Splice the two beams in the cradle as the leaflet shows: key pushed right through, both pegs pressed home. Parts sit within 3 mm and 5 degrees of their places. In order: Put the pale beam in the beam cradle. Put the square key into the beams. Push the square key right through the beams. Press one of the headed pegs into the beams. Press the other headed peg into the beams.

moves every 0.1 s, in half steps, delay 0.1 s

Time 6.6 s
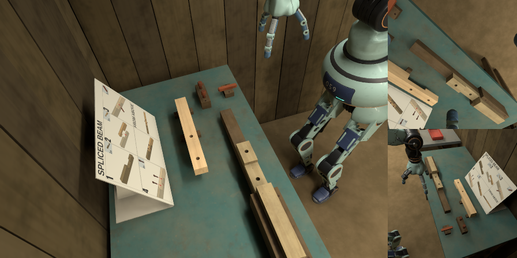C549 R549624440500600499548499412142t500418647i571541647m429541647e626535467

hold
B505501500
B515504500
B525506500
B525506500
B515504500
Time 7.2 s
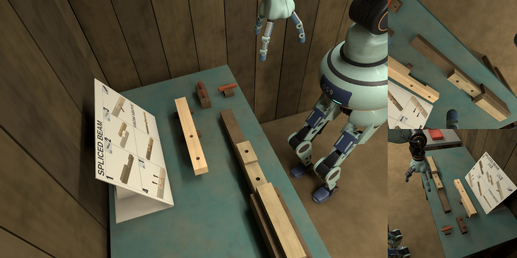C549 R543624435500600499548499412142t500418647i571541647m429541647e622535464

hold
hold
hold
hold
hold
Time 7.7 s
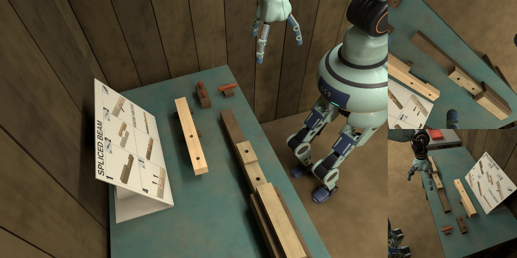C549 R542624434500600499548499412142t500418647i571541647m429541647e619535461

hold
hold
R484512497500510500500t500509500i492495500m508495500
R466524493500522500500t500512500i490494500m510494500
R454534491500530500500t500511500i491495500m509495500
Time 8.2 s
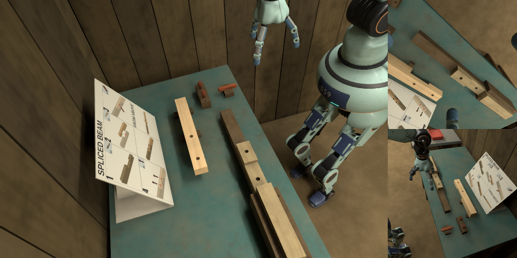C549 R540625433500600499543499410136t500424647i566538647m434538647e617535460

R453538491500534500500t500508499i491495499m509495499
R450540492500536500500t500506500i491495500m509495500
R448540491499536502500t500505500i491495500m509495500
R448540491499536502500t500506500i490494500m510494500
R451538490500536500500t500507500i490494500m510494500
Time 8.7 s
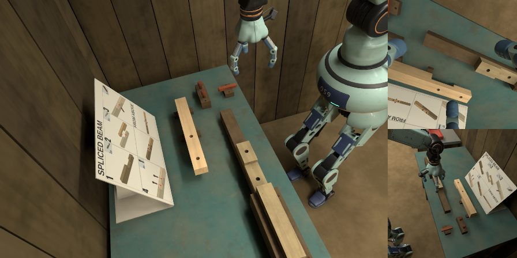C549 R526636430500600499511499401106t500436647i551530647m449530647e602538455

R449538489500536500500t500508500i492495500m508495500
R449540489499536502500t500508500i496498500m504498500
R450540492501536503500t500508500i498499500m502499500
R450540492501536503500t500499500i495498499m505498499
R449538489499536502500t500511499i480489496m520489496
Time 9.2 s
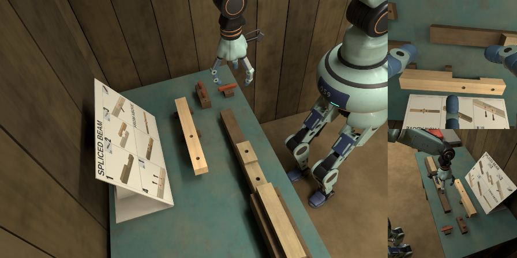C549 R512647428501600500477500403084t500448647i542524647m458524647e587545451

R449538489499536502500t500505499i494496499m506496499
R450540492499536502500t500503500i506503501m494503501
R450540492500536500500i511506502m489506502
R449538489500536500500
R449540489499536502500
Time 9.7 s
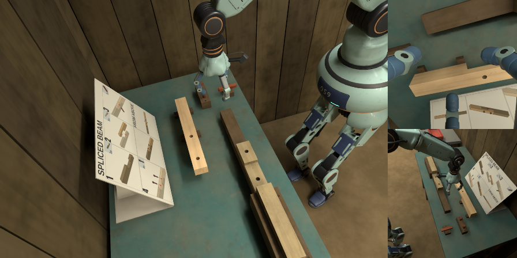C549 R498657425501600500445500417078t500452647i540523647m460523647e572555447

R450540492499534502500
R450538492499534502500
R449540489499536502500
R449540489499536502500
R450538492499536502500
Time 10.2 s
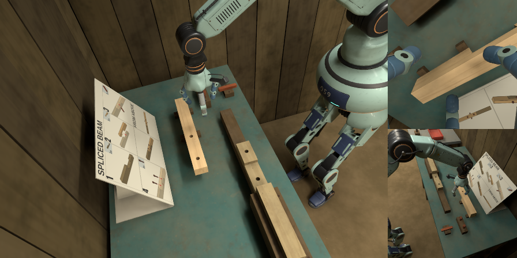C549 R483668422501600500420500440080t500452647i541524647m459524647e559568444

R450538492499536502500
R450540492501536503500
R451538490501534503500
R459532491499528502500
R470524494499520502500
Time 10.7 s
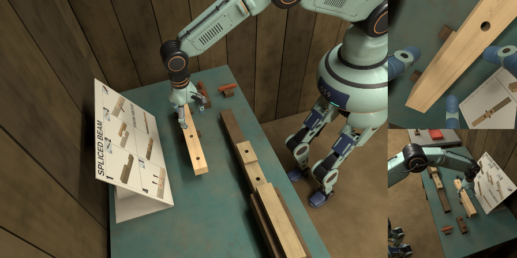C549 R470678420500600500405500470080t500452647i541524647m459524647e548584441

R484512497499510502500
hold
hold
R500500500500500500500
hold
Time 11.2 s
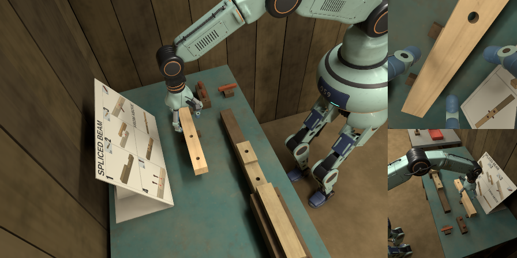C549 R467680419500600500403500476080t500452647i541524647m459524647e546590441

hold
R497516503
R496532505499500502500
R497538503
R497534501t500504500i497498500m503498500
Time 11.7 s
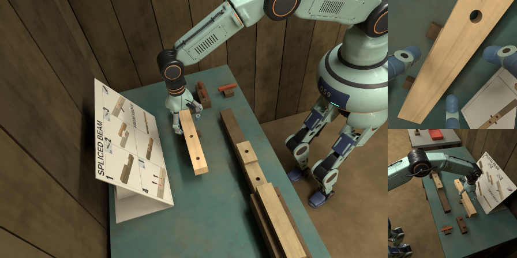C549 R466685420499600500403499477080t500452647i541524647m459524647e545592441

R500532500t500509499i489494498m511494498
R500528500t500503500i497498500m503498500
R501516498t500513498i485491497m515491497
Rt500498501i503502501m497502501
hold
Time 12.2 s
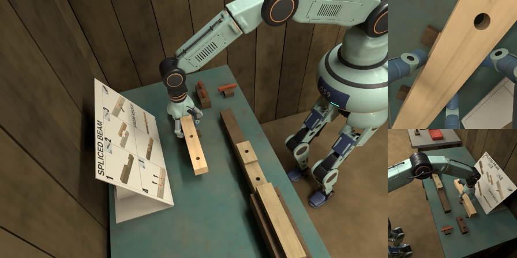C549 R466692420499600500403499477058t500461646i531518646m469519646e543596441

Rt500499500i502500501m502498501
Rt500501500i500499500m508495500
Rt500508498i491494498m509495498
Rt500522494i474485490m523486490
Rt500534487i462478479m534479479
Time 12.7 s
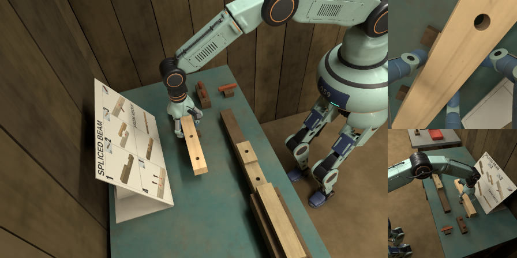C549 R466692419499600500403499477056t500461646i531518646m472518646e543596441

Rt500536484i467478479m532478478
Rt500541481i480477486m521477484
Rt500539484i484479487m516479487
hold
Rm515479486
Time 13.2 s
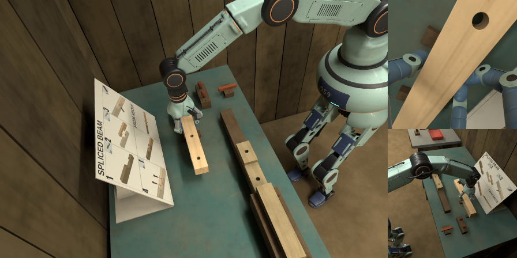C549 R466692419499600500403499477033t500462646i507516639m493516639e543596441

Rt500537485i486480487m513480487
R502496501t500534486i489481489m511481489
R509484497t500533487i490481490m510481490
R522468490t500532488i491482491m509482491
R547458478501500498500
R573458469m508482491
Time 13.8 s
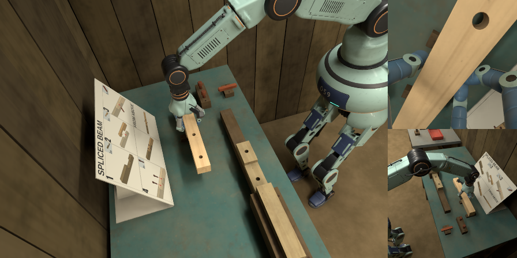C549 R470688418499600500403499477033t500462646i507516639m493516639e545592440

R586460463501500498500i492482491
R595462460501500496500
R596468458
R596472458499500496500
R595482460499500496500
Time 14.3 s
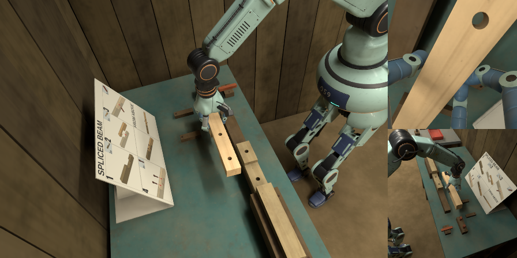C549 R494679408501600501403501477033t500462646i507516639m493516639e559571436

R588498462501500496500
R564520473501500496500
R534532486
R514524496
R503508499
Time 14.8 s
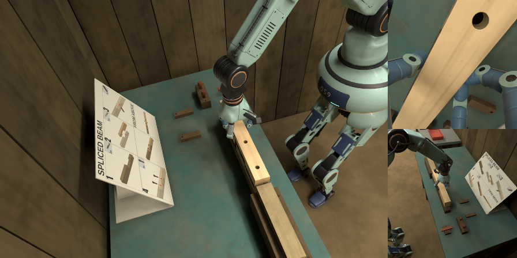C549 R511682401503600501403503477033t500462646i507516639m493516639e568564432

hold
Rt500531489m507482492
R500498500
R501508498499500497500
R501516496499500496500
R502516494
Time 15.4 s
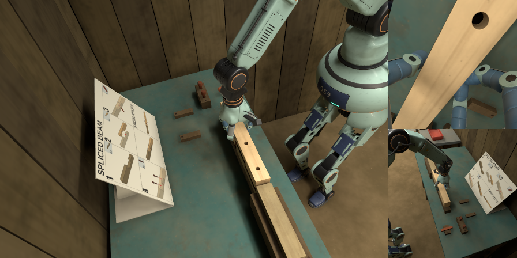C549 R512684400504600500403504477033t500461647i507516639m493516639e567565432

R502510492i493484493m507484493
R502504492
R502500492
hold
hold
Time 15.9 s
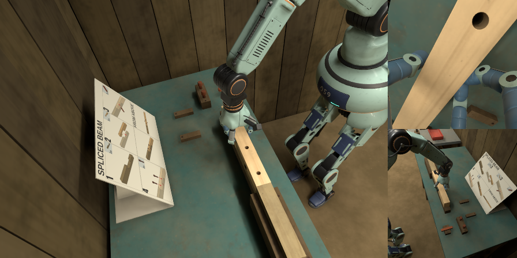C549 R512687399505600501403505477033t500462647i507516639m493516640e565568430

Rt500527491i494489495m506489495
R501498498t500513496i507497502m493497502
Rt500496500i524507507m476508507
Rt500490500i531511506m469511506
Rt500489500i531512504m469512504
Rt500493500i518503501m482502501
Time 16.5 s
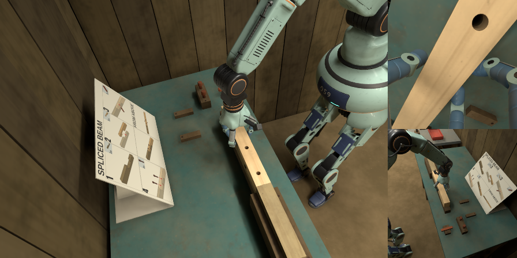C549 R512687398505600501403505477058t500458647i526522646m474522646e565568430

Rt500498500i507498500m493498500
R499484502t500512500i492491500m509491500
R499456502500498500500
R500440506499490502500t500512500i490494500m510494500
R502440520499478502500t500499500i489494500m511494500
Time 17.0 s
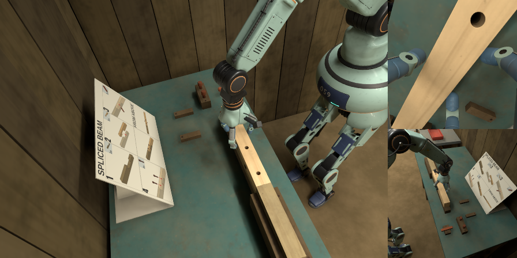C549 R512682398505600500403505476066t500460647i536521647m464521647e567565431

R501456536499468502500t500504499i495498499m505497499
R501472549499464502500t500516496i483490494m517490494
R502488558499466502500t500505500i496498500m504498500
R500498563499466502500t500502501
R501504568499464502500t500505500i494497499m506496499
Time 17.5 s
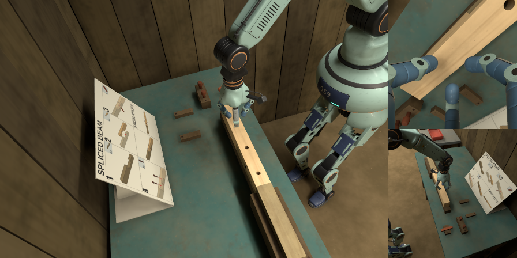C549 R512672409502600500413502450033t500473645i520512644m480512644e573557439

R503508568499466502500t500519493i479487489m522487489
R504510571499464504500t500500501i503501501m497502501
R502508570501464504500
R502508570501466503500
R502508570501466503500
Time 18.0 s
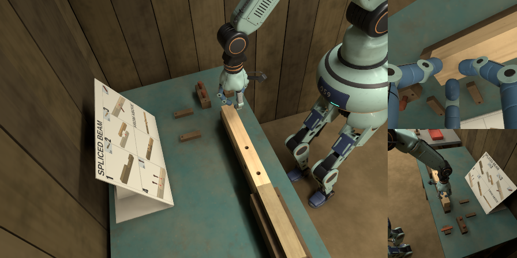C549 R513674428499600499435499424029t500476646i519510645m482511645e574553447

R502508570501464503500t500499500
R502508570501464503500m499500500
R502510570501464504500
R502510572501464504500
R502508570503466503500
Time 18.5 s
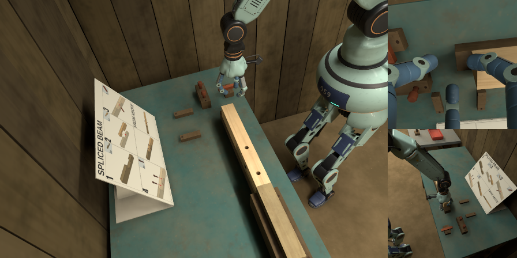C549 R513676447496600498464497407040t500472647i524514646m476514647e575551454

R502508570503466503500
R503512568503464503500
R505516569503464503500
R502522564503464503500
R502532558503466503500
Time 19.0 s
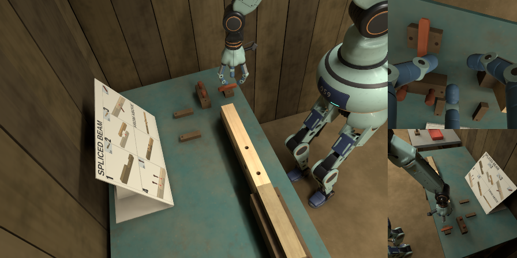C549 R514680466493600498497498400040t500472647i524514646m476514647e573552462

R502540545503470503500
R502546526501476503500
R502538513501486503500
R501518504501494503500
hold
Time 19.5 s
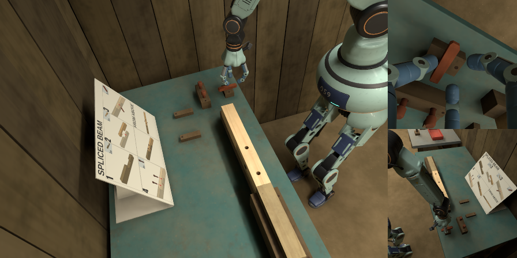C549 R514690477491600497521499402040t500472647i524514646m476514647e567557467

R501500498500500500500
R500500500
R498510499
R497526497
R497534497499498502500t500504499i496498499m505497499
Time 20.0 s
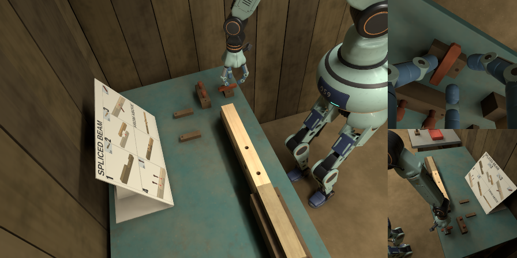C549 R514691477491600498522500402040t500472647i524514646m476514647e566557467

R498530499t500515494i482490492m518490492
R500520500t500506498i492496497m508496497
Rt500514494i482490491m518490491
Rt500494504i509504505m491504505
Rt500492503m495502505
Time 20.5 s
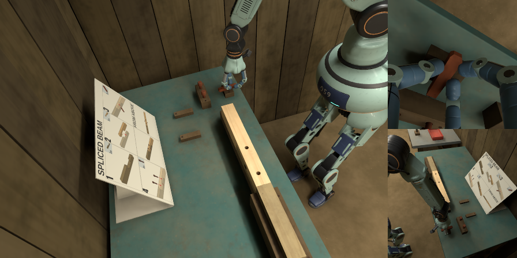C549 R513697476490599497523500403016t500481644i512508642m489508642e562561468

Rt500493502i511504505m495501505
R500502500t500497500m501498501
Rm504497500
Rt500506498i492495497m507496496
Rt500519492i477486487m521488486
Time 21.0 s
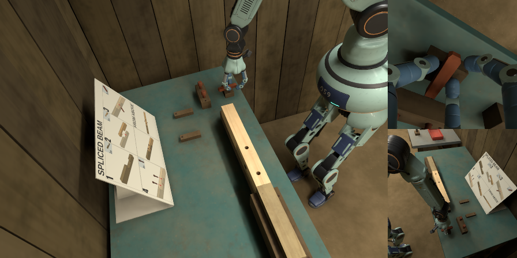C549 R513698476490599497523500403029t500474646i521512647m486508647e562561468

Rt500509501i497498501m501500501
Rt500495502i502501504m493502504
Rt500506497i496496498m503494497
Rt500519489i478485482m522484481
Rt500530481i468481469m533480468
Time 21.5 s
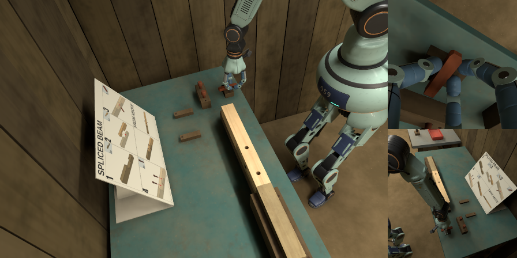C549 R513698476490599497523500403016t500478646i512507645m490507645e562561468

Ri474483475m527482473
Rt500529482i473483475m527481473
hold
Rt500528483
hold
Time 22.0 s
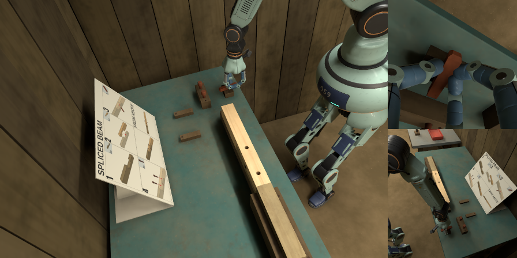C549 R513698476490599497523500403008t500481644i507506642m497506642e562561468

hold
R506488500
R514474496
R530466478
R544466456500502500500
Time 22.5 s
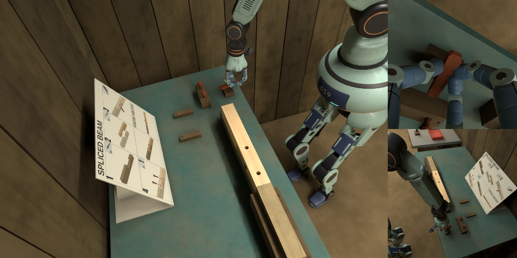C549 R515694475490599497523500403008t500481644i507506642m497506642e564559467

R546472429
R540484410500502500500
R532492401
R527498397
R527500397498502499500
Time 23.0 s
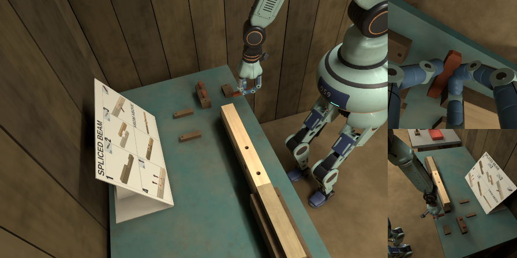C549 R527689453489599498521500402008t500481644i507506642m497506642e574551457

R526498395
R526498395498502499500
R528500396
R528500396498502499500
R525500397
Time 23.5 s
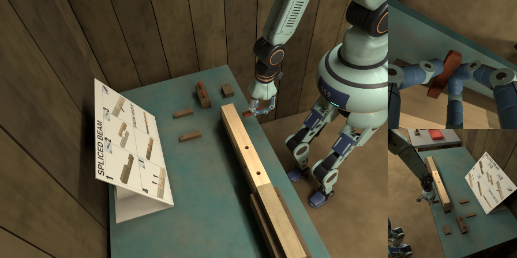C549 R534689425489599498520500402008t500481644i507506642m497506642e579551444

R525500397
R527500397497502501500
R527502397
R527502397498502499500
R524500396
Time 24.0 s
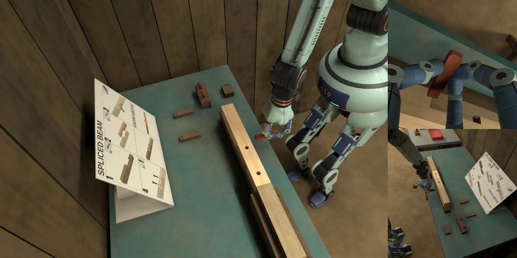C549 R542689397489599498518500402008t500481644i507506642m497506642e582553431

R520500401
R509500423498502499500
R497500446
R494500473
R498500493
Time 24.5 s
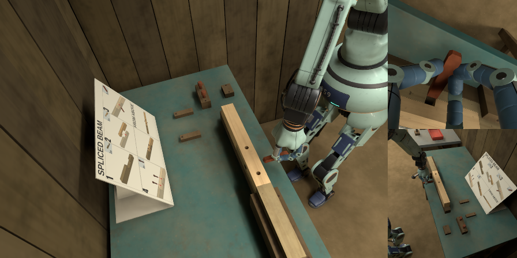C549 R545689376489599498516500401008t500481644i507506642m497506642e584559420

hold
R500500500497500501500
hold
hold
R492502499
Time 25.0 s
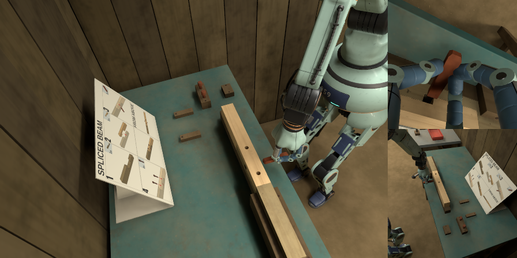C549 R545689376489599497516499401008t500481644i507506642m497506642e584559420

R484504499
R482504498498500499500
R484502497
R484500497499500502500
R484500497
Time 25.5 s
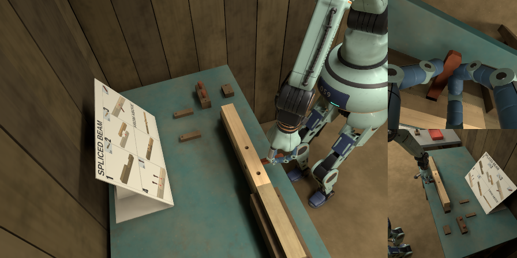C549 R541689375489599496516498401008t500481644i507506642m497506642e582560420

R478500495
R477500494
R484500497
hold
hold
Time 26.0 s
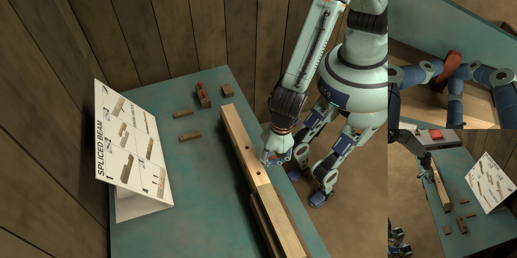C549 R536689374488599496516498401008t500481644i507506642m497506642e580562419

hold
R502500501t500515493i485490489m515489488
Rt500499500i499500500m501500500
R504500501t500498500i502501500m498501500
R504500501t500496500i503502500m497502500
R508500502t500493500i509505501m487506501
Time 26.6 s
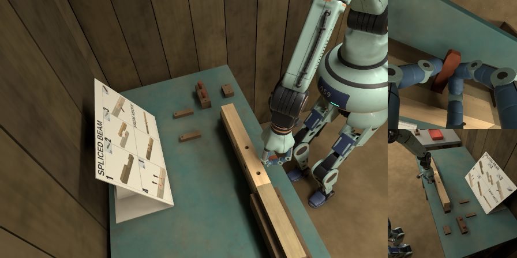C549 R536689374488599496516498401012t500478645i509507643m496507643e580562419

R510500501t500491501i511506503m482507503
R510500501t500495501i511505503m484505503
Rt500501501
R502500501i504502502m496501502
Rt500502501i503501501
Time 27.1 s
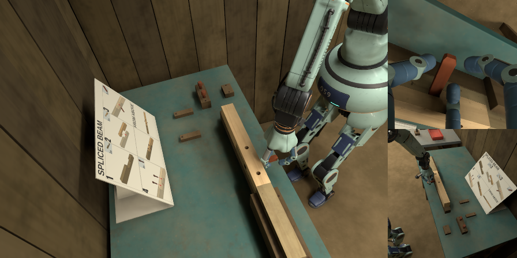C549 R539689375488599496516498401038t500470646i521513646m478514645e581561420

R500500500m497500501
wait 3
Rm498500501
hold
hold
Rt500497500i503502500m496502500
Rm495502500
Rt500497500
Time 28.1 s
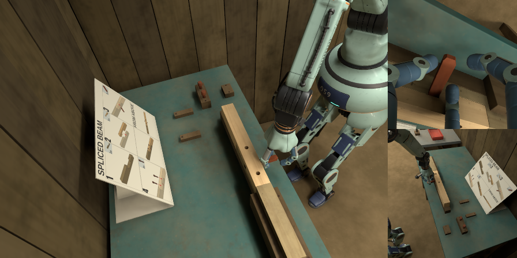C549 R539689375488599496516498401041t500472647i525514647m475514647e581561420

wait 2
Rm499501499
hold
Rm500500499
hold
R510500503t500506500i495497500m503499501
R527502509
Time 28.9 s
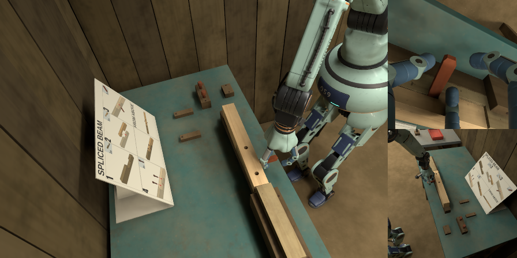C549 R539689375488599496516498401047t500469647i527516647m472516646e581561420

R541502511m504498501
R544502512m505497500
R532502511
R515500505
hold
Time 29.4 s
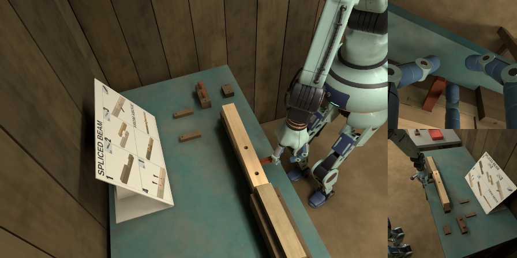C549 R547690377488599496516498401036t500475647i522513647m477513647e585558421

hold
hold
R500500500502490501500t500506500i496498500m505497500
R497500501502478501500
R497500503504472501500t500506500i495497500m505497500
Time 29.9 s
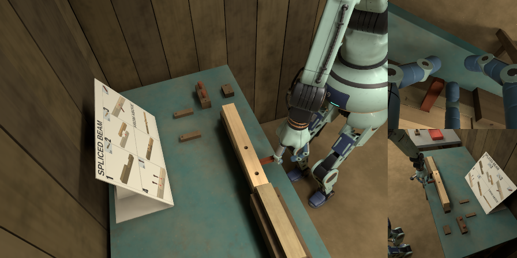C549 R548690378488599496522499402030t500478647i520512647m480511647e585558421

R499500504506468502500t500506500i495497500m505497500
R499502502505464504500t500506500i495497500m505497500
R499502504503464503500t500506500i495497500m505497500
R499500504504466501500t500506500i495497500m505497500
R497500503506466502500t500506500i495497500m505497500
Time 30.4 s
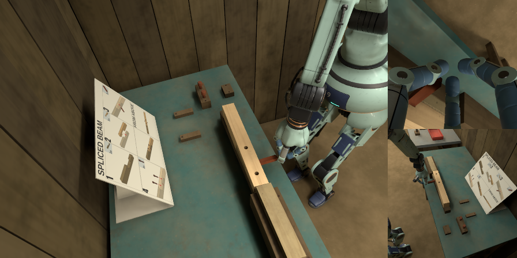C549 R547690379487599496551503414012t500487647i513508647m488507647e585558421

R497500503505470504500t500506500i495497500m505497500
R497500501503476503500t500506500i495497500m505497500
R496500499502486501500i495497499m505497499
R494500500t500503499i497498499m503498499
R494500500t500506497i494496497m507495496
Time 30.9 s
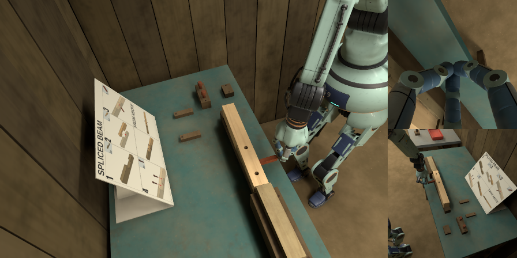C549 R546690379486599496568507427000t500494648i508505648m493505648e585558421

R492500498
R489498494
R484496491
R478496489
R475498492t500516490i481489487m520488486
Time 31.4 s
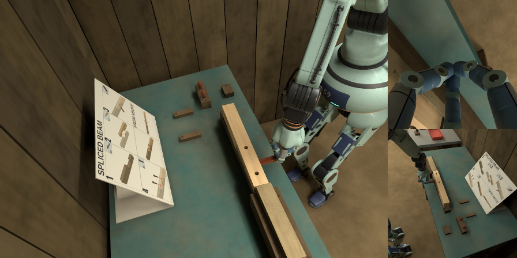C549 R543689377486599496568507427000t500494648i507504647m493504648e584558421

R475500494t500524483i472483476m529483475
R475500494t500529479i467480468m534479467
R473500493t500528479i467480468m534479467
R472500495t500525482i470482473m530481472
R477500494t500527479i467480468m533479467
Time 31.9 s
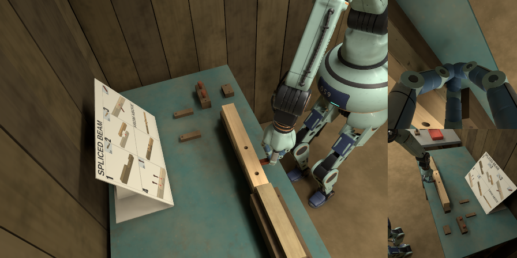C549 R537689376487599496568507427000t500496646i506504646m495505647e581561420

R487502496t500529478i466479465m535478464
R492500498t500531475i464478461m537477460
hold
Ri464478462
hold
R502496501t500530476i465478463m536477461
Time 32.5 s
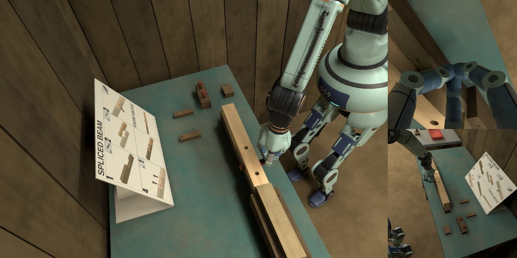C549 R534689375486599496568507427000t500496646i505504646m495505647e580562420

R510480501t500519484i474484475m526483474
R515460505500502500500t500497496i496497493m503496492
R507444511500506500500t500482500i514507500m485507499
R491440522499510497500t500481502i516509502m484509502
R469452551499512496500m486508503
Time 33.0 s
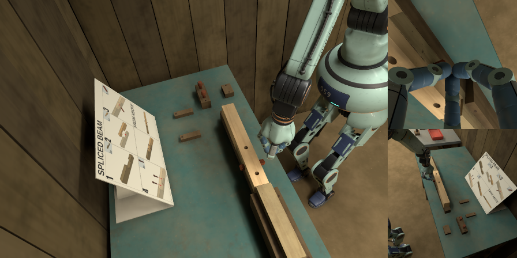C549 R536680377486599496566506425011t500485645i511506644m489506644e583557423

R454472575500514494500
R445486589499514496500
R444496595501514496500
R444502593501514496500
R444504593501516496500
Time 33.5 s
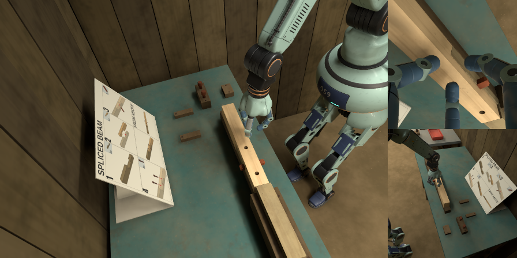C549 R523674399490599497556503417034t500475647i522512647m479512646e581553435

R442504594501516496500
R444504595501514496500
R444504595501514496500
R444504593501514498500
R445504591501514498500
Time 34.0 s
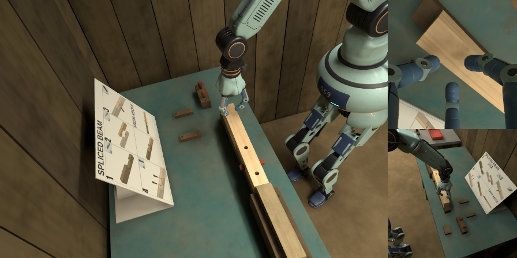C549 R507675424494600498544500410034t500475647i522512647m479512646e573555444

R444506593501514496500
R444506593503514497500
R446506594503514497500
R447512592501514496500
R448520588501514498500
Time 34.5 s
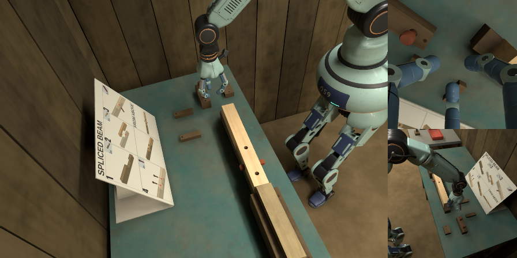C549 R491676450497600499532500405034t500475647i522512647m479512646e563561454

R459530567503512499500
R476534541503510499500
R487522519
R496508505
hold
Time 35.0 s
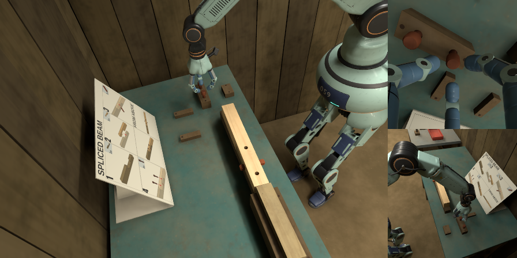C549 R483683463499600500524500403034t500475647i522512647m479512646e554570461

hold
R501510498
R501522498t500504500i497499500m503498500
R501528498498500499500t500509497i490494496m509495496
R498526499t500503500i497499500m502499500
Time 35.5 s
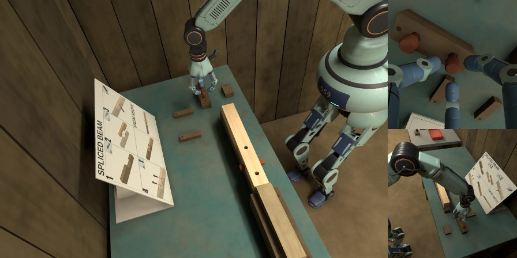C549 R484686463499600500524500403030t500477647i520512647m480511646e553571461

R500516500t500509496i488493494m511494495
Rt500497501i503502502m498501502
Rm497502502
Rt500502500i498499500m502499500
Rt500517492i480488488m519489488
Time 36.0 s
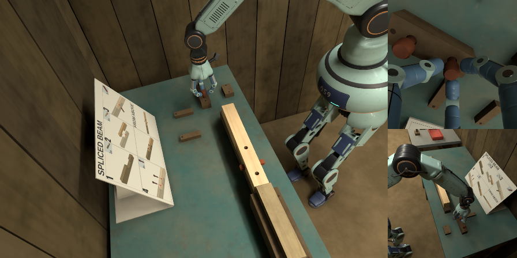C549 R484689463499600499524499403024t500479646i517510646m483510646e552573461

Rt500528484i467481474m532481475
Rt500502499i496498498m504498498
Rt500514493i482490489m518490489
Rt500525484i470483476m530483476
Rt500528481i467481471m533481471
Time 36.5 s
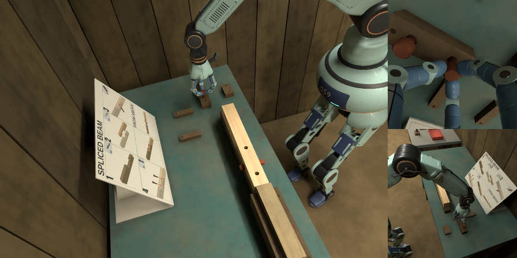C549 R484689463499600499524499403014t500484645i512507644m487508644e552573461

Rt500527482m532481472
Ri468482472
hold
hold
R498472499
R499442497
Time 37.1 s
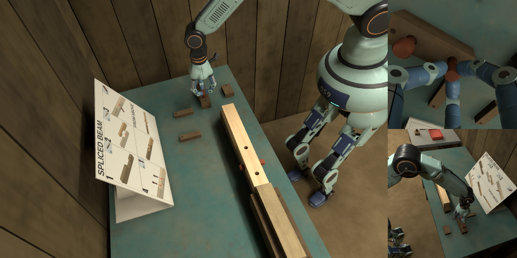C549 R484688463499600499524499403013t500485644i512507644m488508644e552573461

R504428489
R511430472
R521440444
R529456419
R535472406
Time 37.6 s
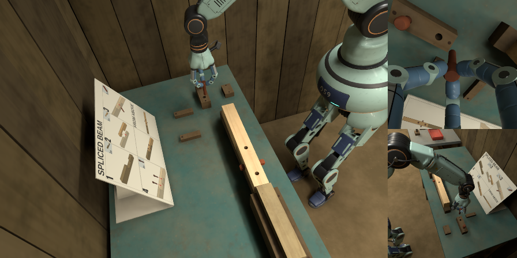C549 R487671454499600499524499403013t500485644i512507644m488508644e560564458

R536482404
R537486401
R536488402
R536490402
R537488401
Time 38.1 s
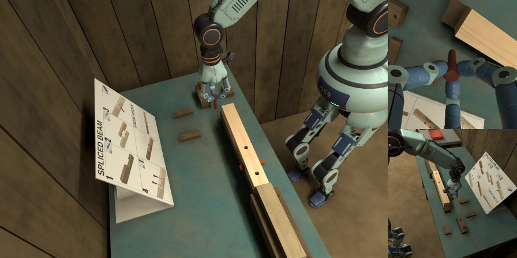C549 R497666427499600499524500403013t500485644i512507644m488508644e568558448

R536490402
R536490402
R536488402
R536490402m532480472
R537490401
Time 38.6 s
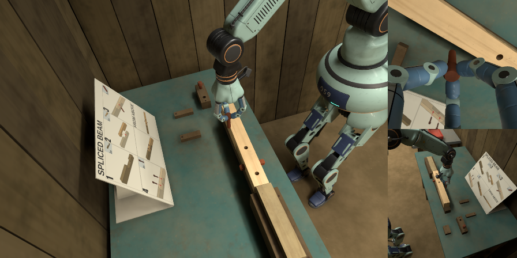C549 R508663400499600500524500403013t500485644i512507644m488508644e573557437

R537490401
R538490403
R536492402
R536498402
R534506408
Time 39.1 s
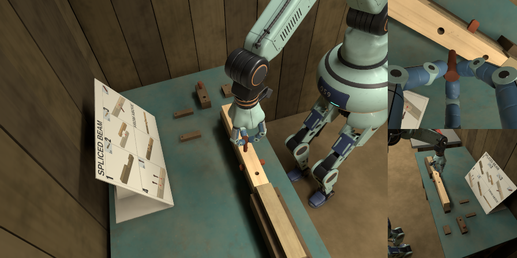C549 R518661373499600500524500403013t500485644i512507644m488508644e577560426

R527518431
R516526457
R507520479
R502508494
hold
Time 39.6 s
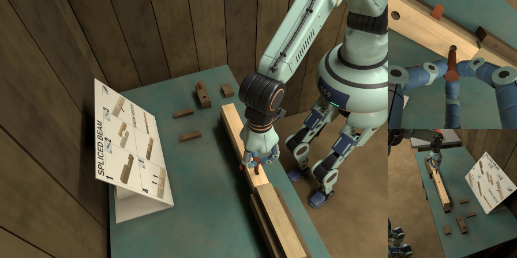C549 R523665359500600499524500403013t500485644i512507644m488508644e577566417

Rm531479472
R500502500
R501510498503500499500
R503518499
R503520499503500499500
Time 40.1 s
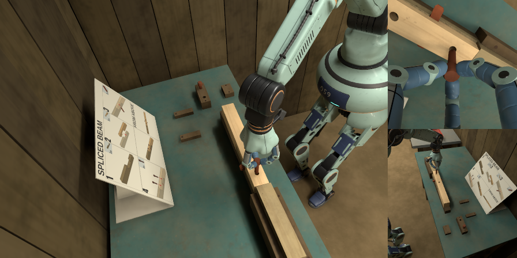C549 R524666359500600500524500403013t500485644i511507644m487507644e577567417

R502520501
R500522500
R500524500
R503520499
R504514499
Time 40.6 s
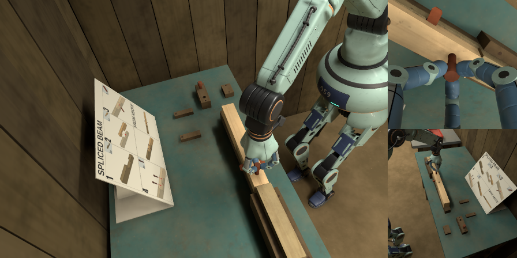C549 R524672359501600501524501403013t500485644i511507644m487507644e575570415

R506512500
R506510500
hold
R500506500
hold
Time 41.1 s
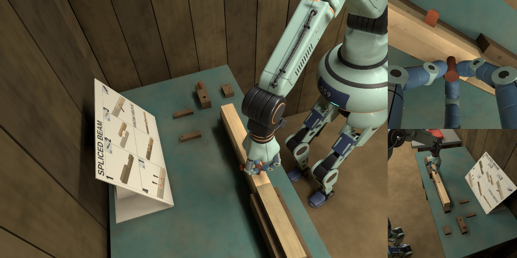C549 R525674359500600501524501403013t500485644i511507644m487507644e575570414

hold
R501510498
R501518498
R501524498500500500500
R501530498
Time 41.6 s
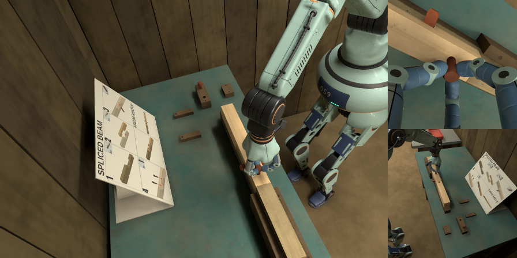C549 R525675359500600501524501403013t500485644i511507644m487507644e575570414

R501536498m533481472
R501536498
R501532498
R501530498
R501526498
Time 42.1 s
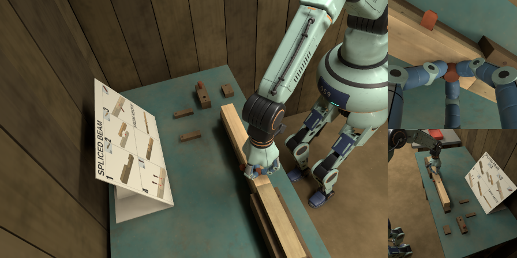C549 R525680359500600501524501403013t500485644i511506643m488507643e574572413

hold
hold
R501508496t500514493i482490489m518489489
R501500496t500499500i499500500m501500500
R501498498t500498500i501501500m499501500
Rt500497500i503502500m497502500
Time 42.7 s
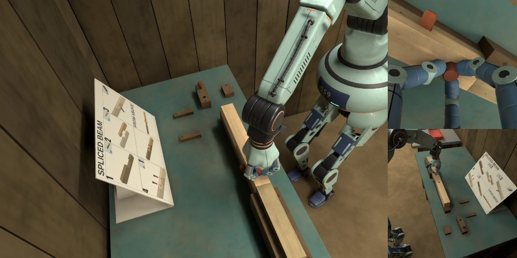C549 R525680359500600501524501403016t500482645i513506644m486507644e574573413

Rt500493500i508505500m493505500
Rt500491501i510506501m491506501
Ri508505502m493504502
R500496500t500497501i503502502m497502502
R498478506t500507498i491495497m509495497
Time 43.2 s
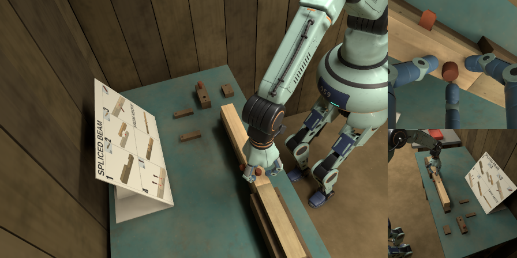C549 R525680359500600501524501403037t500473646i523513646m477513646e574572413

R494458517t500503501i499500501m501499501
R482460549t500509497i488493495m512493495
R471474581t500497501i502502501m498501501
R464488598t500497502i504503502m496502502
R460498603t500496502m493504503
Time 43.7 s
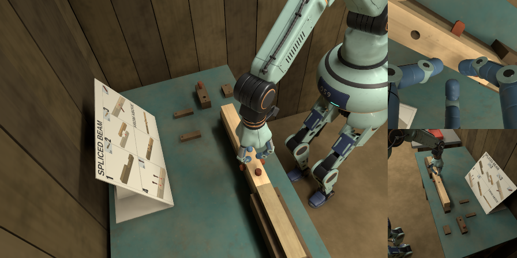C549 R520672372500600501524500403024t500477645i516509644m484509644e575566420

R461502605t500499501
R462504603500500500500
R462504603i501500500
R462506603
R462506603
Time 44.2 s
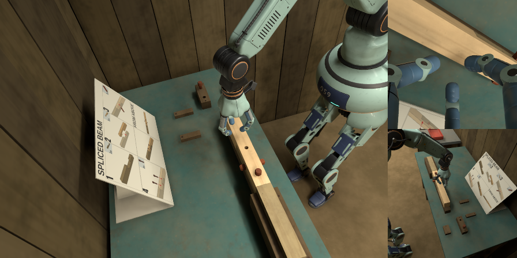C549 R509673400500600500524500403034t500475647i521513647m479512646e571561433

R462506603
R461506605
R461506605
R462506603
R462504603499500502500
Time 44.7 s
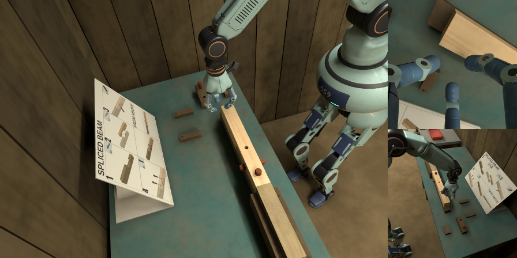C549 R498674429500600500524500403034t500475647i522512647m479512646e566560445

R462504603
R461506605
R463508601
R462508603
R464514604
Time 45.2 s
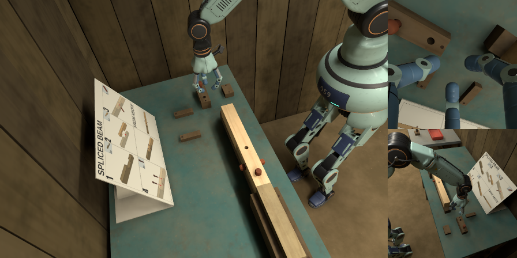C549 R488676457500600499524499403034t500475647i522512647m479512646e560564457

R466520598
R474530573
R482534547
R491524522
hold
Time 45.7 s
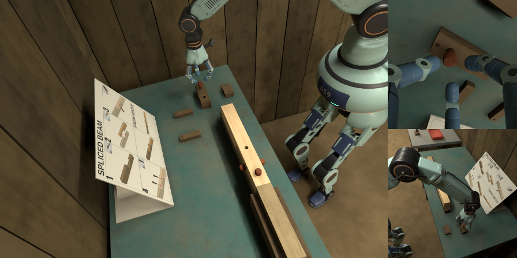C549 R480683477500600499524499403034t500475647i522512647m479512646e552572468

hold
hold
R500512500500502500500
R498524499t500503500i497498500m503498500
R499528497t500508497i490494496m510494496
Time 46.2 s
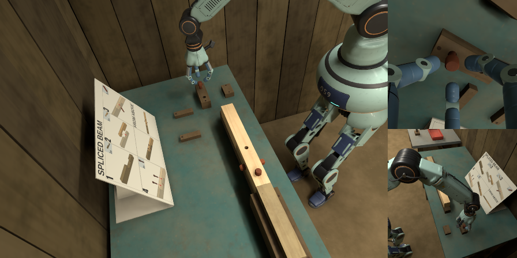C549 R480685477499600499523499403034t500475647i522512647m479512646e551573468

R501524498t500503500i497499500m502499500
R500514500t500510496i487493494m512493494
Rt500499501i501501501m499501501
Rt500497501i504502502m496502502
Rt500501500i498499500m502499500
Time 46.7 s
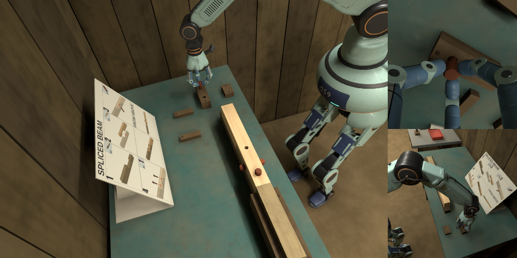C549 R480689477499600499523499403019t500481645i514509645m485509645e550576468

Rt500516492i481489488m519489489
Rt500527484i468481474m532482475
Rt500502500i496498499m504498499
Rt500514494i483490490m517490490
Rt500525485i471483476m529483476
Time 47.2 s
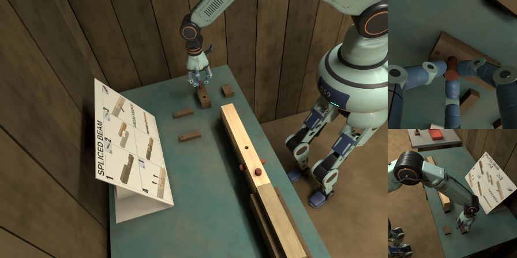C549 R480689477499600499523499403015t500483645i513507644m487508644e550576468

Rt500528481i467481471m533481471
hold
Rt500527482i468482472
hold
Rm532480471
R500496500
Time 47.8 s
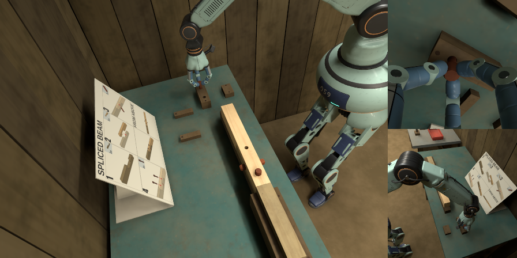C549 R480689477499600499523499403013t500485644i511507644m488508644e550576468

R500472500
R501446498
R504430487
R512428470
R523440442
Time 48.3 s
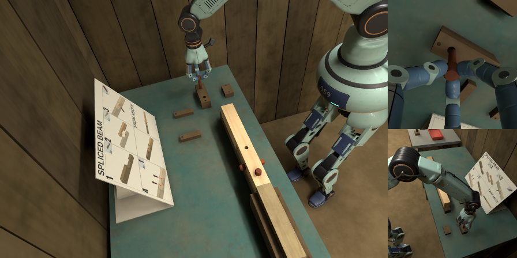C549 R480679476499600499523500403013t500485644i511507644m488508644e553571467

R533454418
R537470407
R538480403
R539486401
R539488401
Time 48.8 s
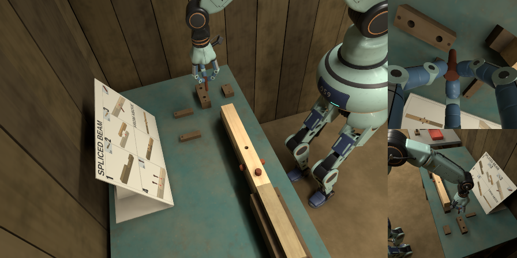C549 R489667455499600500523500403013t500485644i511507644m488508644e563560457

R539488401
R539486401
R541486402
R541486400
R541488402
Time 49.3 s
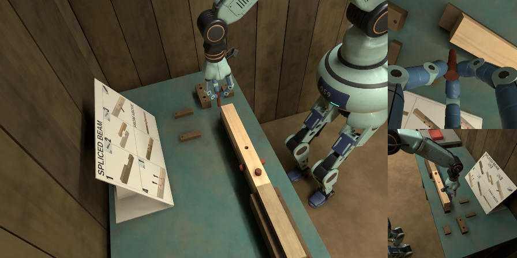C549 R500664427499600500523500403013t500485644i511507644m488508644e571555447

R539488401
R539488401
R539490399
R539496401
R536504409
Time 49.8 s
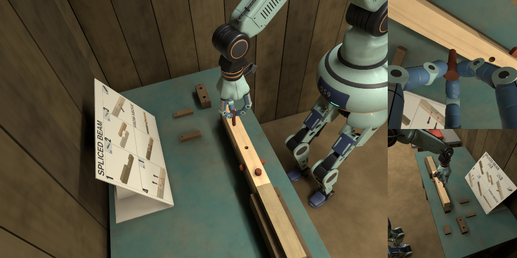C549 R512660400499600500523500403013t500485644i511507644m488508644e577555437

R530518428
R519528454
R509520478
R502506494500500500500
hold
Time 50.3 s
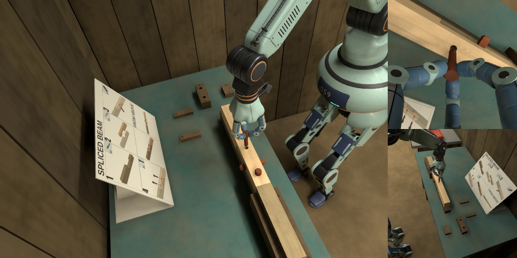C549 R518665384500600500523500403013t500485644i511507644m488508644e577558429

hold
R501510498
R503520499501500503500i468482473m532479471
R503522499
R500520500
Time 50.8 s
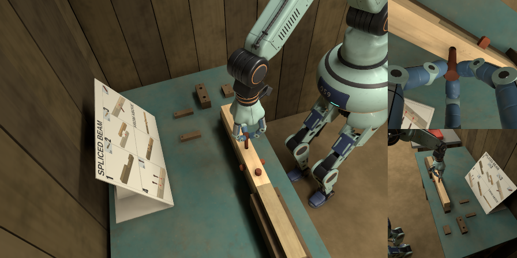C549 R519667384499600501523501403013t500485644i511507644m488508644e577559429

R500522500
R500526500
R500526500
R500524500
R500528500
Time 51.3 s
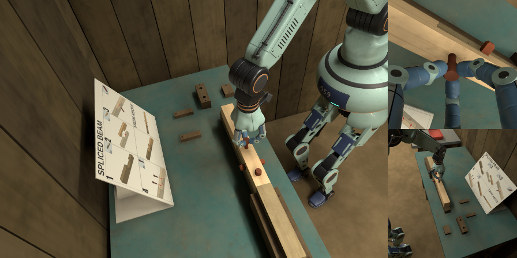C549 R519673383499600501523501403013t500485644i511507644m487507644e575561427

R500532500
R500536500
R500538500i469481472m532481472
R500534500
R500532500
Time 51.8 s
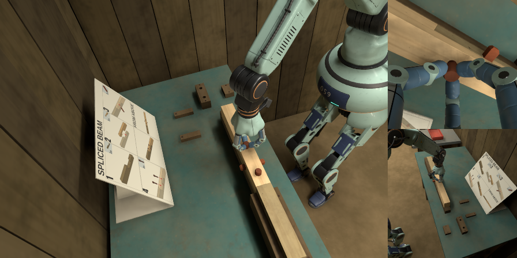C549 R519678384498600501523501403013t500485644i511507644m488508644e573563425

hold
R501518498
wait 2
R500508500t500514493i482490489m518489489
R500500500t500501500i499500500m501500500
R500500500t500498500i501501500m499501500
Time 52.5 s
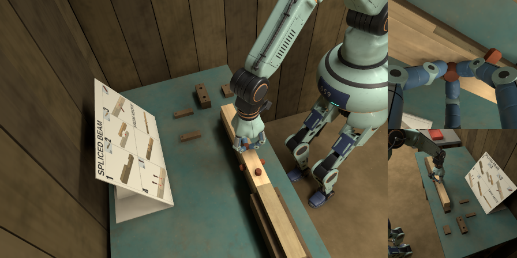C549 R519680384498600501523501403013t500484644i511507644m488508644e572564425

Rt500497500i503502500m497502500
Rt500492500i508504500m493504500
Rt500490501i510506501m491505501
Rt500493501i508505502m492504502
R500494500t500497501
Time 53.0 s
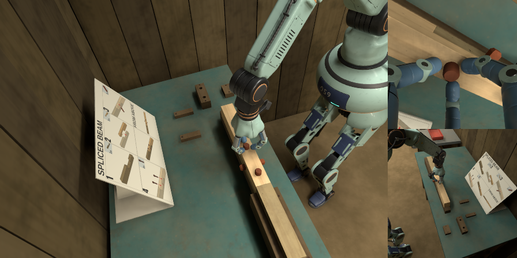C549 R519680383499600501523501403030t500475645i519511644m481512645e572564425

R500472500
R501446503t500493501i507504501m493504501
R508430520t500481501i517510501m483510501
R517426539t500481500i517509500m483509500
R524430554
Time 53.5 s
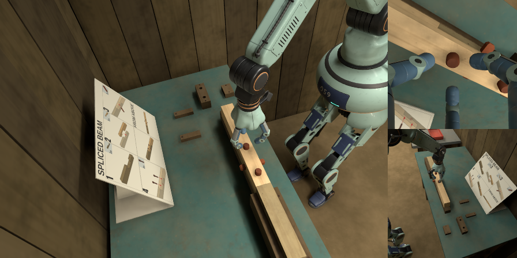C549 R519670385498600501523501403054t500464647i530518647m470518647e577559429

R526438561
R524450556
R519462544i501501500
R509480524
hold
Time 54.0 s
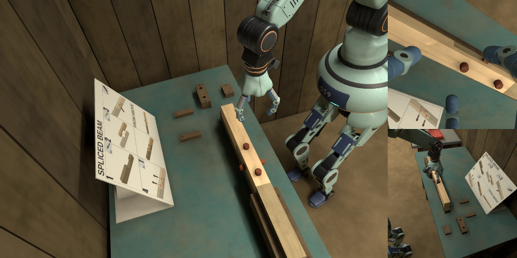C549 R526654400498600500523501403080t500452646i541524646m458524646e588547441

R500500500
hold
hold
hold
hold
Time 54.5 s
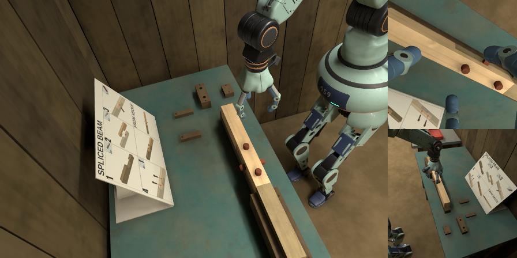C549 R526654401499600501523501403080t500452646i541524646m458524646e588547441

hold
hold
hold
hold
hold
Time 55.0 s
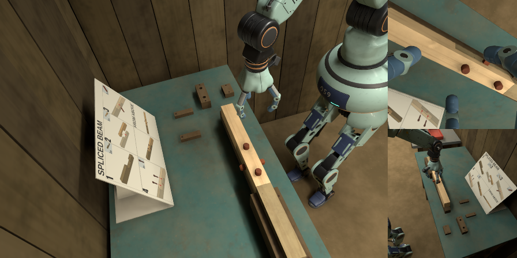C549 R526654401499600501523501403080t500452646i541524646m458524646e588547441

done
